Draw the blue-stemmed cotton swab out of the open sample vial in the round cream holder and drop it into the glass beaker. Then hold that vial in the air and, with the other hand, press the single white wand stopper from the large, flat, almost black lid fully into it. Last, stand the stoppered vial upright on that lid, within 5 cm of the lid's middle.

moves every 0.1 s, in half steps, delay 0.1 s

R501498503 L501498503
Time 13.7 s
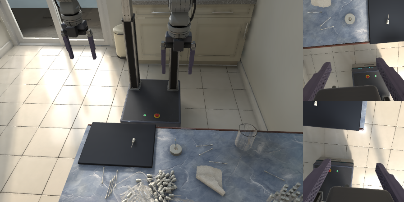C543 R429620444500600500400500508080e432557469 L519620415500600500400500508080e521557440

R503498502497500501500 L500498500497500501500
R509498505495502501492 L501498498493500500494
R518496508487504502500 L502496497487500502500
R530494513479504504491 L503494495481500500494
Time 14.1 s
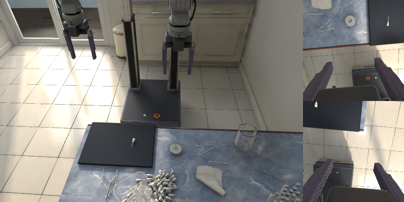C543 R430620444499600497400500509072e433557470 L519620414500600497400500508074e521557441

R541490517471506506500 L502492492474500501500
R546486520466506506492 L502486489468500502494
R548480521465508505500 L503482488466498503500
R551474521464508506492 L503478488467498501494
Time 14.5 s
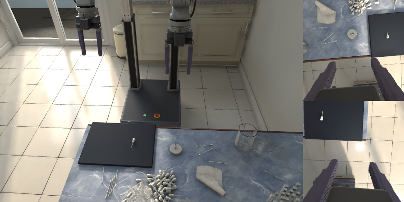C543 R440617448494596474401498514056e444557489 L520618412498597475400500507062e523557452

R551470521464508506500 L503474488467500501500
R551466521463506504494 L504470486466500503496
R547464518466506503500 L503468488468500502500
R542464515468504502500 L502468489471500502500
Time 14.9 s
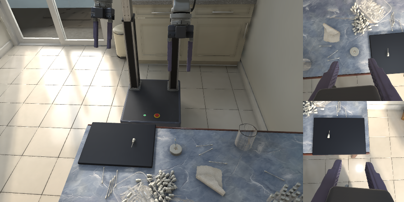C543 R449612451489588453402498519042e453557503 L520613409497589455400500507052e524557461

R531470511476504502500 L501474491478500501500
R520478509483502502500 L501480494486500501500
R511488504 L499488497491500499500
R503494502 L500494500496500500497
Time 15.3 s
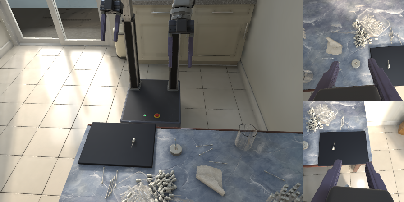C543 R455606453486579440402500522042e460557516 L520608407496582443400500507052e524557468

R500496500498500499500
hold
hold
hold
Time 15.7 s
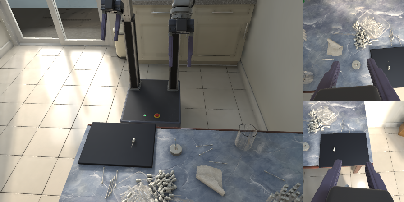C543 R455606453487579440402500522042e460557516 L520608407496582443400500507049e525557468

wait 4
R499500502
R499504502 L500502500
R499510502e503512499 L500510500e500512500
R499518502e503520499 L499518502e500520500
R502526501e503526499 L499526502e500526500
R500532500e503534499 L499532502e500534500
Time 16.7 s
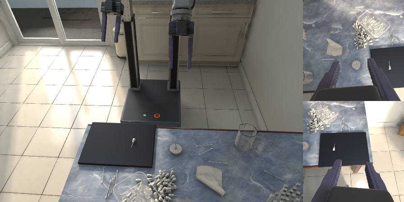C543 R455609454487579440402500522042e460561516 L520611407496582443400500507049e525561468

R500540500e501540498 L500540500e501540498
R499548502e500544496 L500548500e500544496
R499554502e501546494 L500554500e500546493
R500556500e501546491 L499556502e500546493
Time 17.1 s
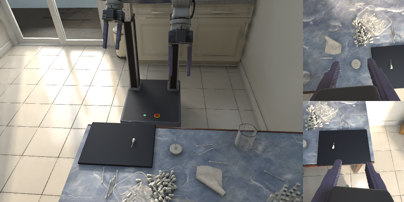C543 R455618454487579440402500522042e460570516 L520620407496582443400500507049e524570467

R500556500e501546494 L499554502e500546496
R499554502e500546496 L500554500e499546497
R499552502e501546498 L500552500e501546498
R499550502e503546499 L502550501e500546500
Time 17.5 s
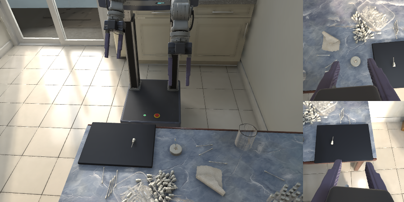C543 R455628453487580441402500522042e460578515 L520630407496583444400500507049e524578467

R500552500e502546497 L501552503e500546500
R502552501e502546497 L499552502e499546497
R502554501e502546497 L500554500e499546497
R499554502e501546498 L500554500e499546497
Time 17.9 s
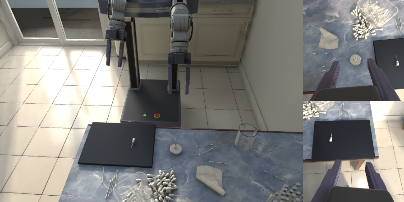C543 R455639453487580441402500522042e460590515 L520641407496583444400500507049e524590467

R499550502e500546500 L500550500e500546500
R499550502e502546501 L499550502e499546502
R500550500e501546498 L499552502e500546500
R500552500e502546497 L499552502e499546497
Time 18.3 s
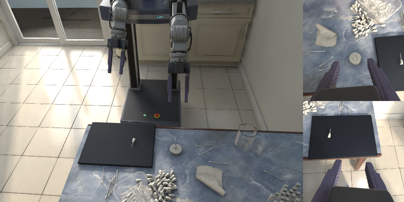C543 R455648454487580441402500522042e460597515 L520649407496583444400500507049e524597467

R500552500e501546498 L500552500e499546497
R499552502e501546498 L500552500e501546498
R499552502e501546498 L500550500e501546498
R499552502e501546498 L499552502e501546498
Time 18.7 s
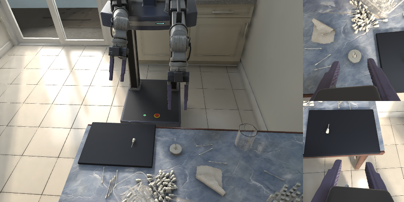C543 R455658453487580441402500522042e460607515 L520660407496583444400500507049e524607467

R500552500e501546498 L499552502e500546500
R500554500e502546497 L500554500e499546497
R500550500e503546499 L500550500e500546500
R499552502e503546499 L502552501e500546500
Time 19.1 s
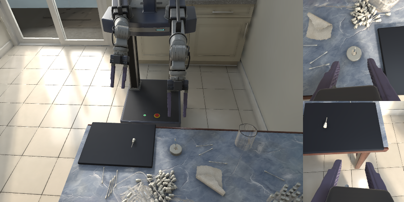C543 R455668453487580441402500522042e460617515 L520670407496583444400500507049e524617467

R501550503e503546499 L501550503e500546500
R500552500e501546498 L499552502e499546497
R500552500e501546498 L499552502e499546497
R499550502e501544498 L500550500e499544497
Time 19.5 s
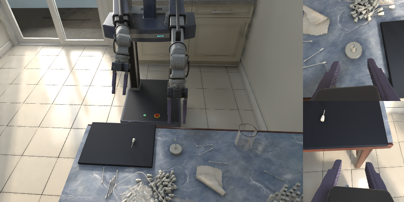C543 R455678453487580441402500522042e460628515 L520680407496583444400500507049e524628467

R499546502e502546501 L500546500e500546500
R500540500e502546504 L500540500e501546505
R500532500e502536504 L499532502e500536504
R502520501e502524501 L499520502e501524503
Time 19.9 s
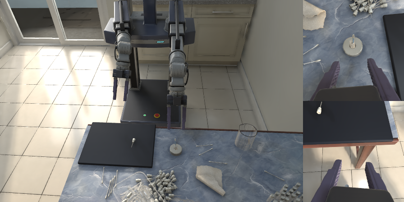C543 R455687453487579440402500522042e460637516 L520689407496582443400500507049e525637468

R500508500e503510499 L500508500e500510500
R499502502 L500502500
hold
hold
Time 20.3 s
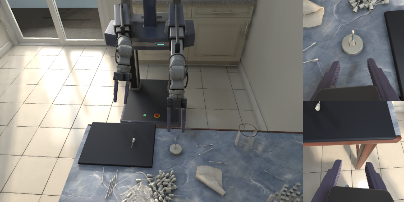C543 R455690454487579440402500522042e460641516 L520692407496582443400500507049e525641468

hold
L500500496
L500500488500500500494
L499500478
L499500469502498501486
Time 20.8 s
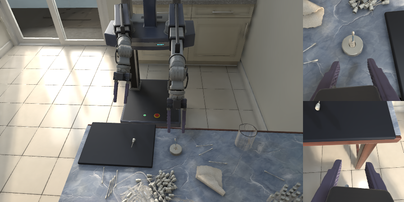C543 R455690454487579440402500522042e460641516 L520692405496582443400500507048e524641465

L498500460
L499500455502500501495
L498500457
L498500464503500499500
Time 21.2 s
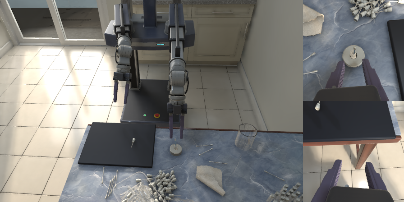C543 R455690454487579440402500522042e460641516 L520693398496583444400500506030e524641458

L499498474
L500498484
L500496493
L498496499500500500497
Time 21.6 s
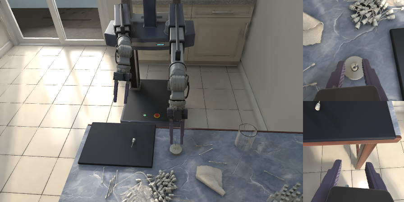C543 R455690454487579440402500522042e460641516 L520693392496583445400500506030e524641452

hold
hold
L500498500500500500470
hold
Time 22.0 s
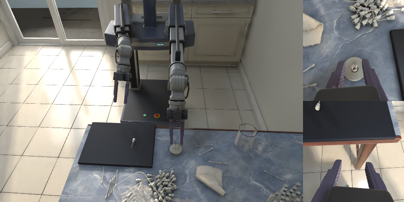C543 R455690454487579440402500522042e460641516 L520693392496583444400500506027e524641451

hold
hold
hold
hold
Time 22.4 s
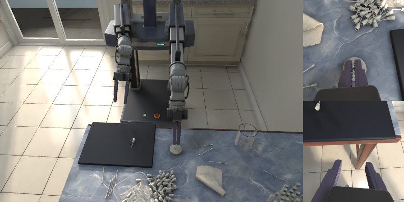C543 R455690454487579440402500522042e460641516 L520693392496583445400500506003e524641451

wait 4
L501496503
hold
hold
hold
R500494500 L500492500
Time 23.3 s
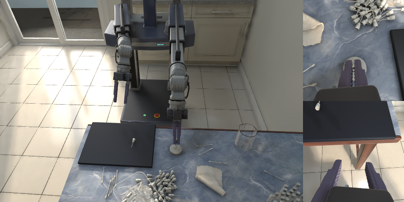C543 R455690454487579440402500522042e460641516 L520693392496583444400500506003e524641452

R500480500e501482498 L499480502e498482499
R500462500e503466499 L499462502e500466500
R499450502e503456502 L499448502e499456502
R499446502e502452504 L500444500e501452503
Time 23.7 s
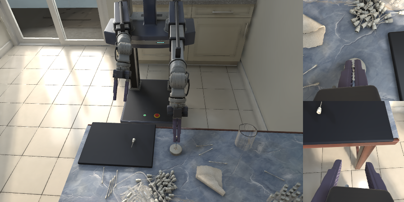C543 R455685453487579440402500522042e460637516 L520688392496583444400500506003e524637452

R500450500e502454501 L500450500e500454500
R500462500e502464497 L500462500e499464497
hold
hold
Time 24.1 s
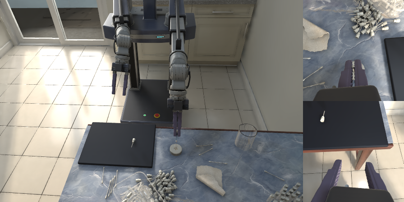C543 R455677453487579440402500522042e460627516 L520679392496583445400500506003e524627451

hold
L510496503497498501500
L523492504496496500500
L547486507493494500500
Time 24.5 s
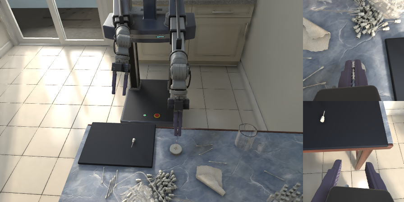C543 R455677453487579440402500522042e460627516 L521679392497583444400500505003e524627452

L567482509488492500500
L583478512486488501500
L593474515484486500500
L600472515482486499500
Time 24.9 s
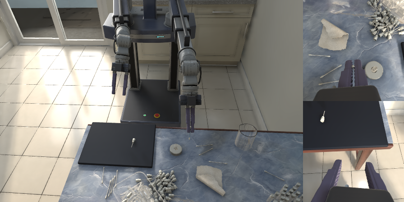C543 R455677453487579440402500522042e460627516 L535676394500577437400499499003e533627457

L600470515480486498500
L599470514483486497500
L599472514485486498500
L599476514488486497500
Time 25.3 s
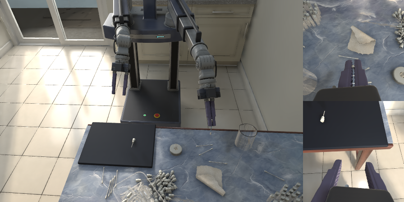C543 R455677453487579440402500522042e460627516 L557671396508569428401500489003e547627466

L600480515490484497500
L600486515494484499500
L600492515498486499500
L591496514500488500500
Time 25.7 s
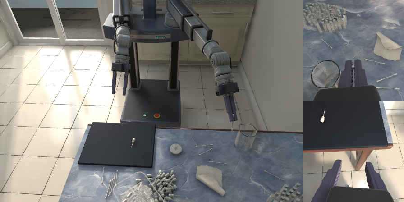C543 R455677453487579440402500522042e460627516 L578668399516564425402499478003e560627470

L576498512500488500500
L555498509500490500500
L536498505
L517496503
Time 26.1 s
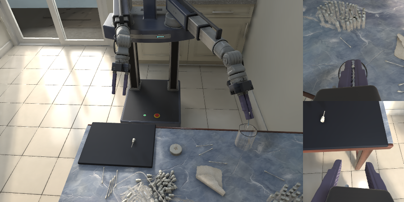C543 R455677453487579440402500522042e460627516 L593668401522564426404499471003e572627471

hold
hold
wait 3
L497498501
hold
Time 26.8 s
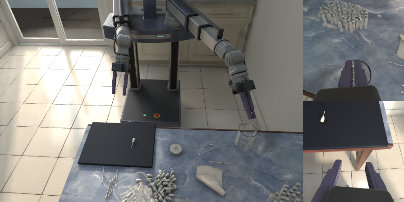C543 R455677453487579440402500522042e460627516 L594668401522564426404499471003e573627472

hold
hold
L498502499504498500500
L499510497506498501500
L500518496514500504500
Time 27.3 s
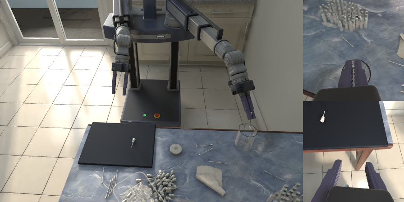C543 R455677453487579440402500522042e460627516 L594668401522565427404500470003e572627471

L503528495519500507500
L502534492524500507500
L501538491526500506500
L501534491525500508500
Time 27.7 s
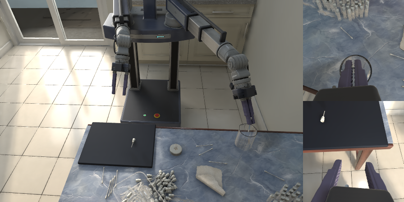C543 R455677453487579440402500522042e460627516 L594675400519575437404500471003e574627464

L501528494524500507500
L500518496518500506500
L499510497510500503527
hold
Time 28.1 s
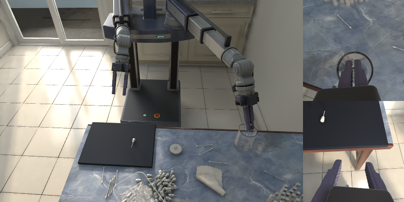C543 R455677453487579440402500522042e460627516 L594680398516584448404500470003e577627455

hold
hold
hold
hold
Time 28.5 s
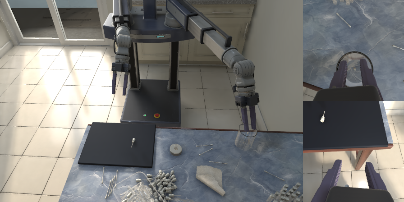C543 R455677453487579440402500522042e460627516 L594681398516585449404500470031e577627454

hold
hold
hold
hold
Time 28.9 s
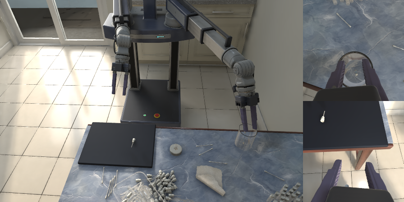C543 R455677453487579440402500522042e460627516 L594681398516585449404500470030e577627454

hold
hold
L490494501498502499500
L480488502495504497500
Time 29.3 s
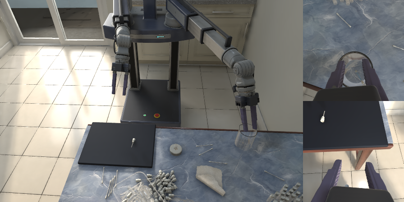C543 R455677453487579440402500522042e460627516 L594681398516585449404500471030e577627454

L461482503489506496500
L442476503484508495503
L424472504481510496500
L409472505481512496504
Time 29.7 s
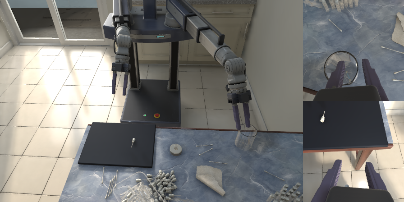C543 R455677453487579440402500522042e460627516 L583677399515578439403500476030e567627461

L399474506485514498500
L396476506488516497505
L395478505488516497500
L395476505487514499500
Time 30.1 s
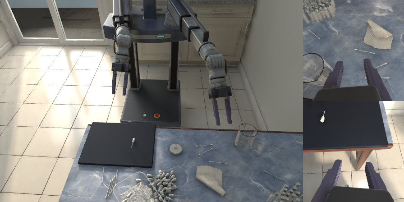C543 R455677453487579440402500522042e460627516 L561672400510571430401501487036e552627468

L395476505487514499500
L394476507487516499500
L395476505488516500500
L395476505488516500504
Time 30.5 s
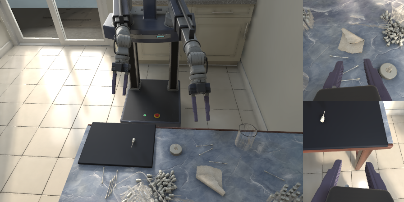C543 R455677453487579440402500522042e460627516 L542668401504565424400500496036e541627473

L404478506488514500500
L420480506490512501500
L444484504493508500500
L464490502495506501500
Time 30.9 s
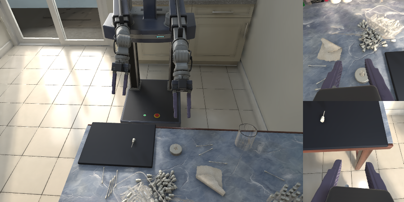C543 R455677453487579440402500522042e460627516 L522664402496559419400500505040e526627478

L483494502
L493496500
hold
L500498500
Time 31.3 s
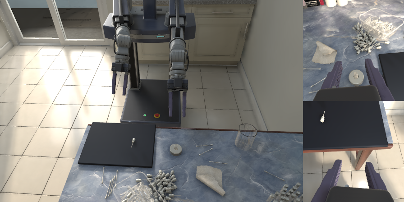C543 R455677453487579440402500522042e460627516 L520664402494557418400500507040e525627478

hold
hold
L502498501
hold
L502498501
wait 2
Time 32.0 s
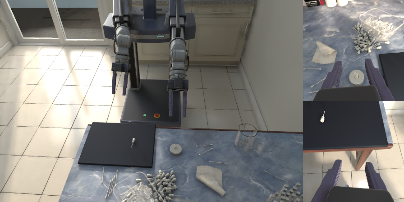C543 R455677453487579440402500522042e460627516 L521664402494558418400500507040e526627478

hold
R500500500 L500502500
R500510500e503512499 L500510500e500512500
R501524503e503526499 L499524502e500526500
R501538503e503538499 L499538502e500538500
R500550500e500544496 L500550500e499544497
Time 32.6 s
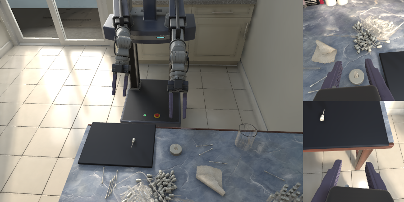C543 R455679453487579440402500522042e460630516 L521666402494558418400500507040e526630478

R500558500e500546488 L500558500e500546493
R500556500e501546491 L500556500e500546496
R499554502e500544496 L500552500e499544497
R499552502e501546498 L499550502e500546500
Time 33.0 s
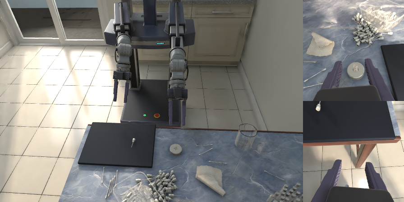C543 R455691453487580441402500522042e460642515 L520678402494559420400500507040e526642478

R500552500e501546498 L499550502e500546500
R500552500e501546498 L499550502496500500500e500546500
R500550500e501546498 L500548500e501546498
R499550502e501546498 L500548500e501546498
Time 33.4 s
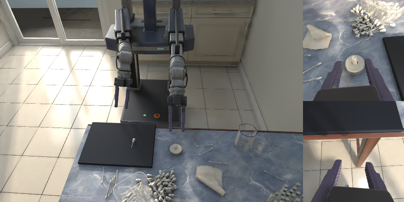C543 R455700453487580441402500522042e460650515 L520687402495559420400500507040e525650478

R499552502e501546498 L500550500e501546498
R500548500e503546499 L500546500e500546500
R500538500e503544506 L500536500e501544505
R500524500e501530505 L501522503e501530505
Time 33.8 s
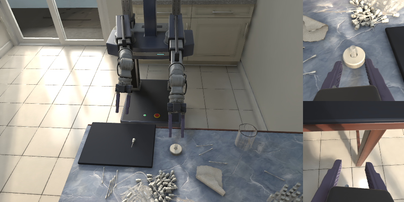C543 R455711453487579441402500522042e460662516 L520698402495559419400500507040e525662478

hold
hold
hold
hold
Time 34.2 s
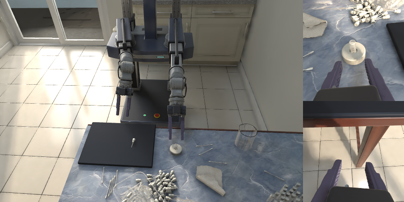C543 R455713453487579440402500522042e460664516 L521700403495558418400500507040e526664479

L499498495
L498498487500500500493
L497498477
L498498468500500500488
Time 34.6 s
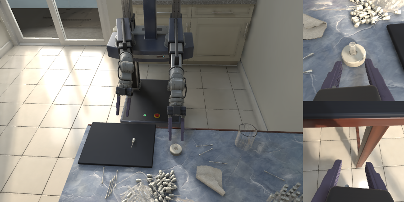C543 R455713453487579440402500522042e460664516 L520700401495558418400500507038e525664477

L496498463
L497498466
L496498475
L497498485
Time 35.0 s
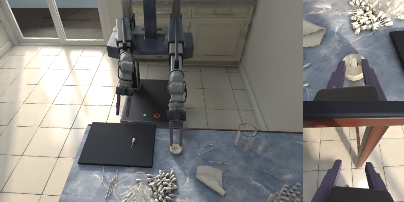C543 R455713453487579440402500522042e460664516 L520700393495558419400500507028e525664469

L500498493
L501498498500500500497
hold
hold
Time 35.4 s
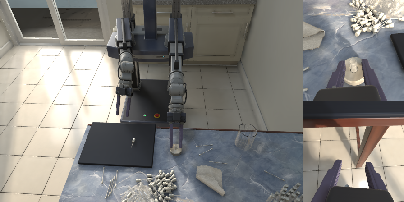C543 R455713453487579440402500522042e460664516 L520700392495558419400500507025e525664468

L499498502500500500475
hold
hold
hold
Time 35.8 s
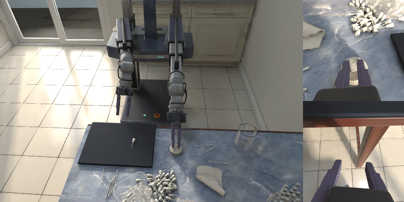C543 R455713453487579440402500522042e460664516 L519700392495558419400500507012e525664468

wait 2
R499494502 L500492500
R499480502e502482501 L500480500e501482498
R499462502e502466501 L500462500e500466500
R500450500e503456502 L500450500e502456501
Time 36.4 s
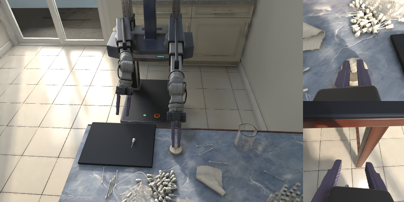C543 R455711454487579440402500522042e460660516 L519698392494558419400500507011e525660468

R500446500e502454501 L500446500e501454503
R500452500e501454498 L500452500e500454500
R500468500e501468498 L499466502e500468500
R500486500
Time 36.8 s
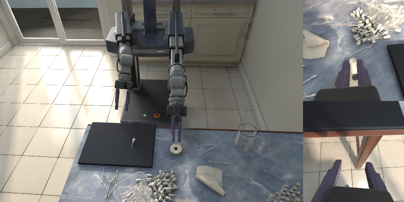C543 R455702453487579440402500522042e460652516 L519689392495558419400500507011e525652468

hold
hold
hold
R505494491497502501500
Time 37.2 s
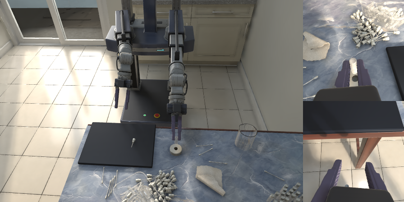C543 R455700453487579440402500522042e460651516 L519687392495558419400500507011e524651468

R509490480495502501500
R517484459491500504500
R526478441486500504500
R532476426486500504500
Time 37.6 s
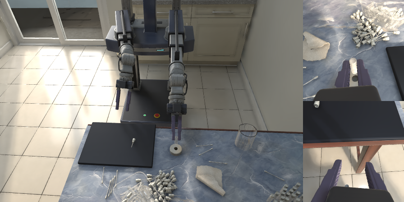C543 R458698447485575436403500522042e463651513 L519687392495558418400500507011e524651468

R534480418487500502500
R536486415
R535492416
R534496418
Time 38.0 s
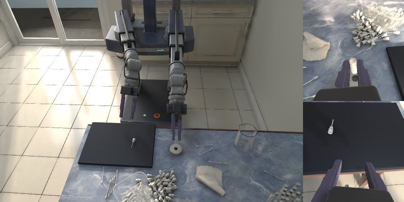C543 R465695430484570431403500523042e469651500 L519687392495558419400500507011e524651468

R535496421
R532498426
R528498437
R519498456500500500500
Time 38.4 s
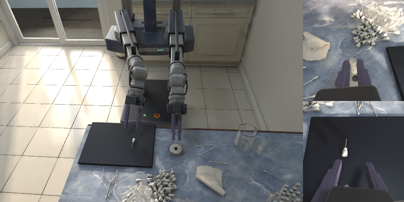C543 R472695413484571431403500523042e476651483 L519687392495558419400500507011e524651468

R512498472
R504498489
hold
hold
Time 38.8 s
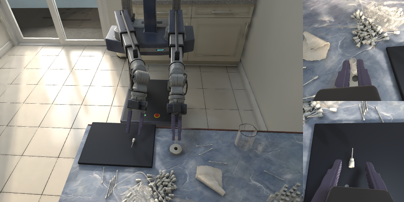C543 R474695408484571431403500523042e478651475 L519687392495558419400500507011e524651468

hold
R500500500500500500497
R499504497503500499494
R499508495505500499500
R500514493510500499489
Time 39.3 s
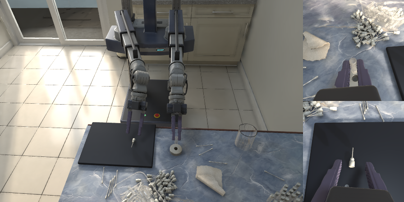C543 R474696408484572433403500522042e478651475 L519687392495558419400500507011e524651468

R501518491513500498500
R500520488514498496496
R499518490514498496500
R498514492511500497500
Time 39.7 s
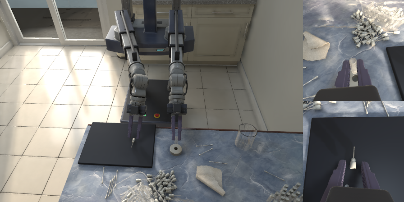C543 R474700405486578439402500522027e478651469 L519687392495558419400500507011e524651468

R499510495508500498500
R499506497505500499500
hold
hold
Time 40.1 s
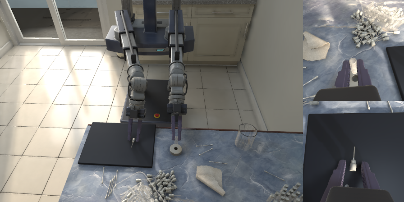C543 R474702404487582444402500522027e477651464 L519687392495558419400500507011e524651468

R500498500500500500473
hold
hold
R499498502
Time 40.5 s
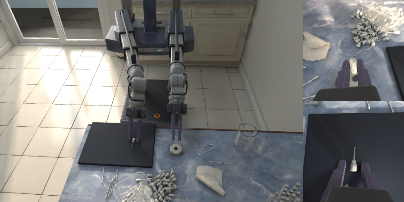C543 R474702404487582444402500522026e477651464 L519687392495558419400500507011e524651468

hold
hold
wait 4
R499494502 L500494500
R499480502e502484501 L500480500e502484501
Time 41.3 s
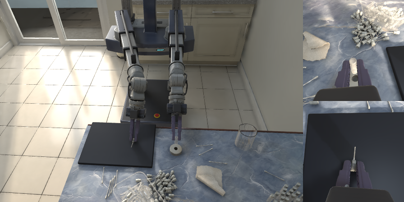C543 R474702404487582444402500522010e477651464 L519687392495558419400500507011e524651468

R499462502e502466501 L501462503e502466501
R502450501e502456501 L501450503e501456503
R502450501e500454500 L499450502e500454500
R500460500e500462500 L500460500e500462500
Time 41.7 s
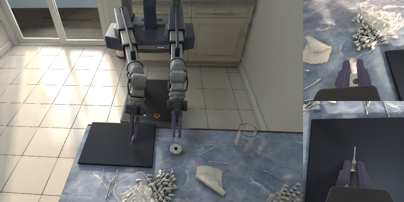C543 R474695404487582444402500522010e477642464 L520680392495558419400500507011e525642468

R499476502e500478500 L499476502e500478500
hold
hold
hold
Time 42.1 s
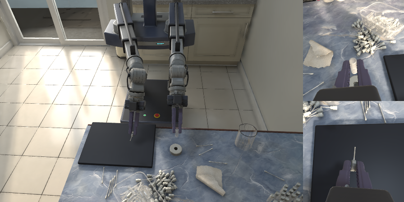C543 R474691404487582444402500522010e477639464 L519676392495558419400500507011e525639468

hold
R495498501499504495500 L492498502500506500500
R488500500500508488500 L485500503500512500500
R478502501500512477500 L471502506503522499500
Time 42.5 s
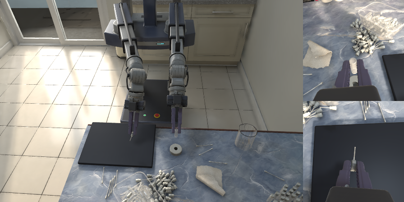C543 R473691404489582444403504525010e475639464 L518676392491558419401500511011e525639468

R471502502500516468500 L456504507503534499500
R466502503502518457500 L444504509503544499500
R462502501506520450500 L437506512504548500500
R464502502510518448500 L435506513504550498500
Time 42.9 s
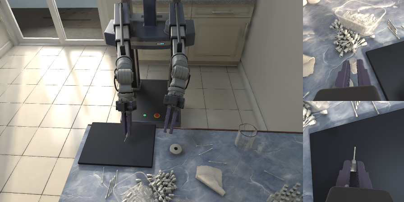C543 R467692404503584445410526535010e465639464 L509677394473560425406500534011e527639466

R468498502514516448500 L433506512504552498500
R468498502522514448500 L433506512504554498500
R470498503528512452500 L435504513504552498500
R470498503534512458500 L434504514504552498500
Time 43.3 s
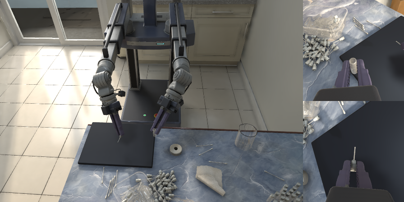C543 R459693405532584456433553552010e441640457 L493679396446563444428500569011e528640457

R470496503538512462500 L434506514504552498500
R466496503543514467500 L435506513503552495500
R463496504546516474500 L437506512503550495500
R463492504545520475500 L438504515503550495500
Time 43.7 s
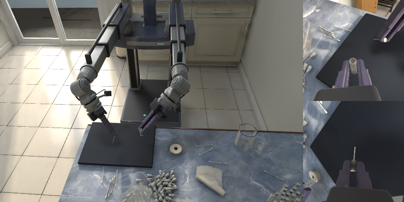C543 R454692405548584474450550570010e429640448 L481681399433565465454500589011e525640447

R463484504543524474500 L436504514502552497500
R467474504540528472500 L436504514500550496500
R473466503537528468500 L437506512500550496500
R480456502532528465500 L444504513500546496500
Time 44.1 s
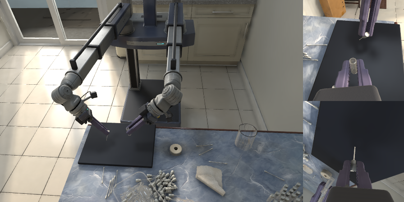C543 R446688406563577490477531592010e412639437 L466683402427568495493500600011e514639430

R489446503529528463500 L452504511500540496500
R502442501527526462500 L467502508499528497500
R517442498523524465500 L480498507501518498500
R533448496520520470500 L492498505500508500500
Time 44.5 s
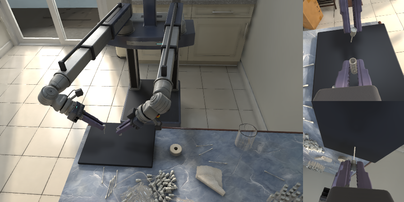C543 R445678405579560490501515599010e403639436 L458684403430570511516500599011e506639421

R541452497518518473500
R542460495515516479500
R540466496511512481500
R530474497507508488500
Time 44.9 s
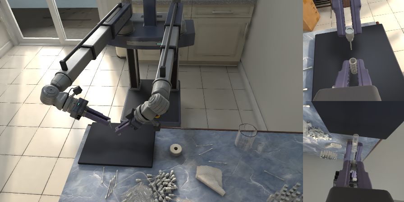C543 R453671404586549487513504599010e405639437 L458684403430570512517500599011e506639421

R519482500505506491500 L500496500
hold
hold
hold
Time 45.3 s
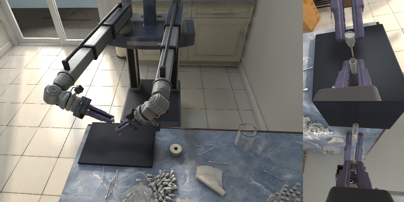C543 R456668404588545485517500599010e407639438 L458684403430570512516500599011e506639421

hold
hold
R503496502 L501496503
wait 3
R502498501
R502500501499500502500
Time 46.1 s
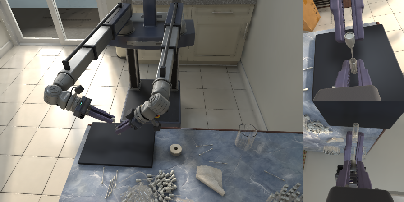C543 R456668404588545485517500599010e407639438 L458684403429570512516500599011e506639421

R500502500498500503500 L498496503502500501500
R499504502 L496492502501500503500
R499504502500500504500 L495490504500500504500
R498506503501500505500 L495490504500500504500
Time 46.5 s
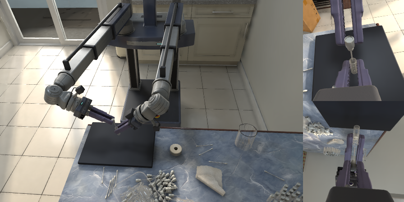C543 R456669404587546485517501599010e408639438 L457683403429569512516500599011e506639421

R498506503501500505500 L494490503501500505500
R498506503501500505500 L492488502501500505500
R497506501501500505500 L494488503501500505500
R496506502501500505500 L494488503500500504500
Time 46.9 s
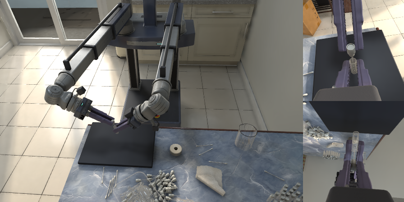C543 R456671404585550486517500599010e408639437 L456681404426566513516500599011e506639421

R496506502500500504500 L495490501500500504500
R498504503500500504500 L495490501500500504500
R499502502 L496492502
R499502502501500503500 L498492503501500503500
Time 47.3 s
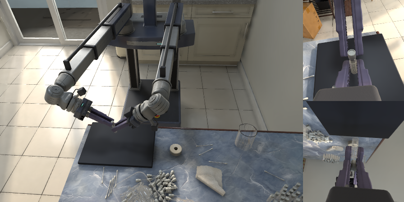C543 R455673404584552486517500599010e408639437 L455680404424564513516500599011e506639421

hold
R499500502 L499494502
R499500502499500502500 L499494502499500502500
L499494502
R499498502
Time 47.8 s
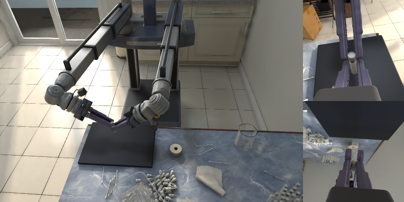C543 R455673404583554486516501599010e409639437 L454679404423563513516500599011e506639421

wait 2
L501496503
hold
R499500502 L498494503502500501500
R499502502501500503500 L498492503501500503500
R499502502 L496492502
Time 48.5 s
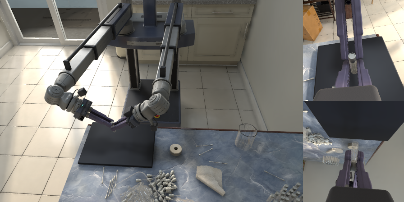C543 R454674404583554486516500599010e408640437 L454679404423562513516500599011e506640421

R499504502500500504500 L496490502500500504500
R496504502 L495488504
R496506502500500507500 L495486504501500505500
R499510502 L496484502
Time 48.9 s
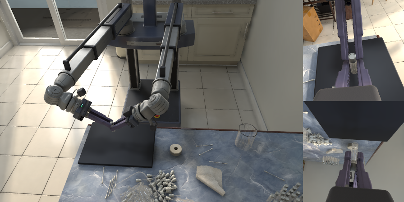C543 R454674404583554486516501599010e408640437 L453679404422562513516500599011e506640421

R500512500502502508500 L496484502500500507500
hold
hold
R504510500500500507500 L503488502
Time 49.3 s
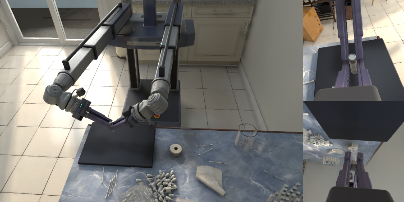C543 R453674404583554486517500599010e407639438 L452678404422562512516500599011e505639421

R506508501500500504500 L505490503501500505500
R507504500 L506492501501500503500
R507502500500500504520 L506494501
L506494501500502500500
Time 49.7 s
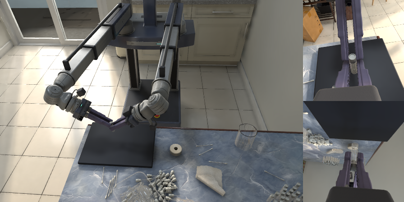C543 R454674404583554486517500599010e408640438 L453679404422562512516500599011e505640421

R503502502501500503500
hold
hold
hold
hold
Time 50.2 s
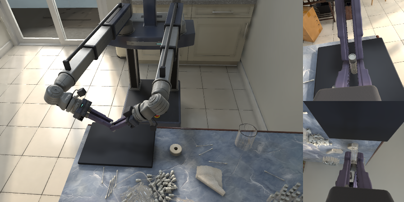C543 R454674404583554486517500599010e408640437 L453679404423562513517500599011e506640421

hold
hold
hold
hold
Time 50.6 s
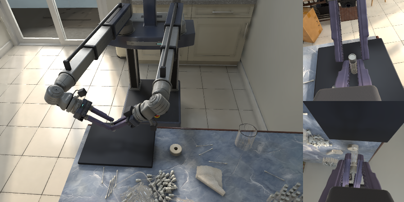C543 R454674404582555486517500599030e408640437 L453678404422561513517500599011e506640421

hold
R494494503
R484492504499500497500
R468488507498500496500
R455484509499500495500
R440480511498500492500 L503494502500500500500
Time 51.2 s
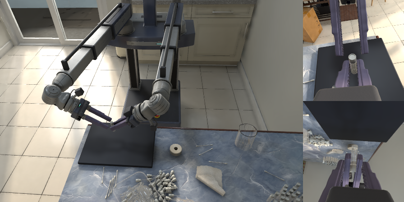C543 R449673405583553486517501599030e402640438 L453678404422561513517500599011e506640421

R430476512499500490500 L506492501499498502500
R425474514497500489500 L512490503500498504500
R422474514497500489500 L515488502500500504500
R429476514499500490500 L516488500500500504500
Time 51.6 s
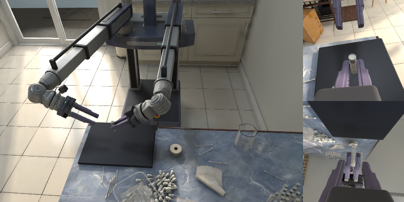C543 R436670407587547485517501599030e391640440 L455678404421560513516500599011e508640421

R437478512501500491500 L513490501501500503500
R457482510500500493500 L508492502501500503500
R473488507
R488492505
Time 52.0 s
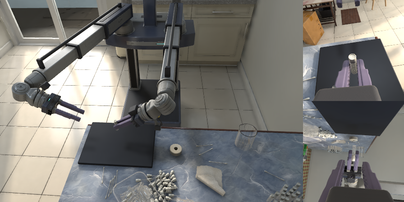C543 R423666409590541484517500599030e377640442 L457676404420558513516500599011e511640421

hold
hold
hold
R502500501 L502500501
R502512501e501514498 L502512501e500514500
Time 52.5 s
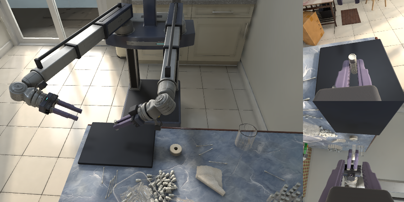C543 R422666410590541484517500599030e376640442 L457676404419558513516500599011e511640421

R502528501e501532498 L502530501e500532500
R501544503e501544498 L501546503e497544501
R501556503e503548499 L501556503e495548501
R502554501e503546499 L499556502e496546500
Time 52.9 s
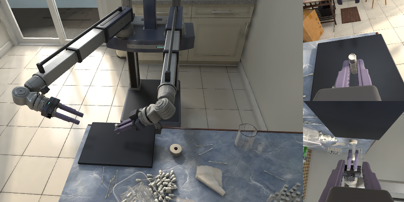C543 R422674410589542484517500599030e376648442 L457685404420559513516500599011e511648421

R502550501e501546498 L500552500e496546500
R499546502e498546499 L502548501e498546499
R501544503e498546499 L501546503e500546500
R501536503e498546499 L501538503e503546499
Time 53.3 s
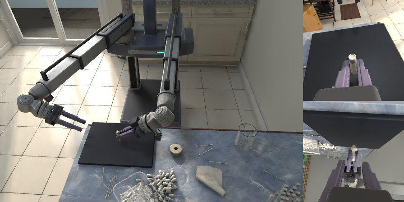C543 R422685410589542484517500599030e376658442 L457695404420559513516500599011e510658421

R502522501e498532499 L501524503e503532499
L502506501
hold
hold
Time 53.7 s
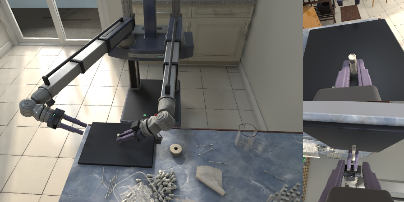C543 R422688409590541484517500599030e376662442 L457698404419557513516500599011e511662421

hold
L502500501500500500525
hold
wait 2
L501498503500500500500
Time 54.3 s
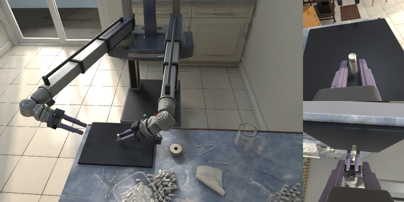C543 R422688409590541484517500599030e376662442 L457698404419558513516500599024e511662421

R501496503
L502498501
L505496499
L512494500
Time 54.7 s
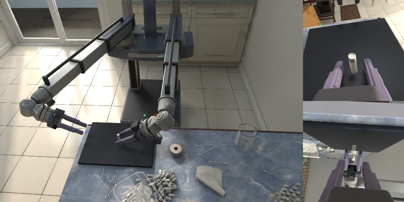C543 R422688410590541484517500599030e376662442 L457698404420558513516500599036e511662421

L523492500501500503500
L534490497500500504500
L545484494500500507500
L552478494501500510500
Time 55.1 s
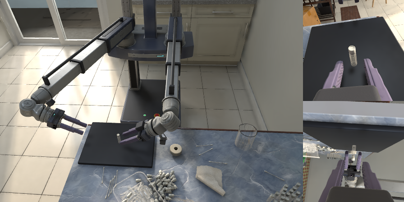C543 R422688410590541484517500599030e376662442 L463697403418556513516500599036e515662420

L558472492502500513500
L562468493503500515500
L558468492503500515500
L550472494502500513500
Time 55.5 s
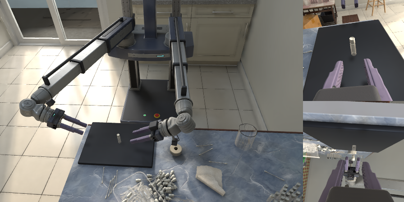C543 R422688410590541484517500599030e376662442 L475692401413548514516500599036e528662418

L534478497501500510500
L523484500
L512490500501500503500
L504494500
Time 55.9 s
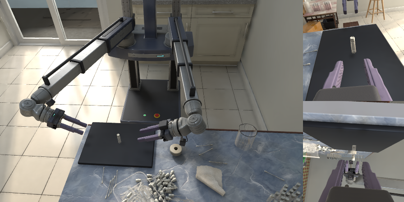C543 R422688410590541484517500599030e376662442 L482689400411542514516500599036e537662417

hold
hold
hold
hold
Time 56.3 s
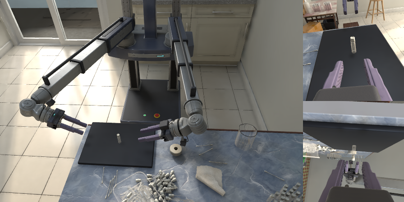C543 R422688410590541484517500599030e376662442 L482688400410542514516500599036e538662416

hold
hold
hold
hold
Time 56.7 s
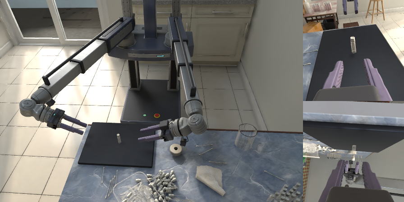C543 R422688410590541484517500599030e376662442 L482688400410542514516500599036e537662416

done
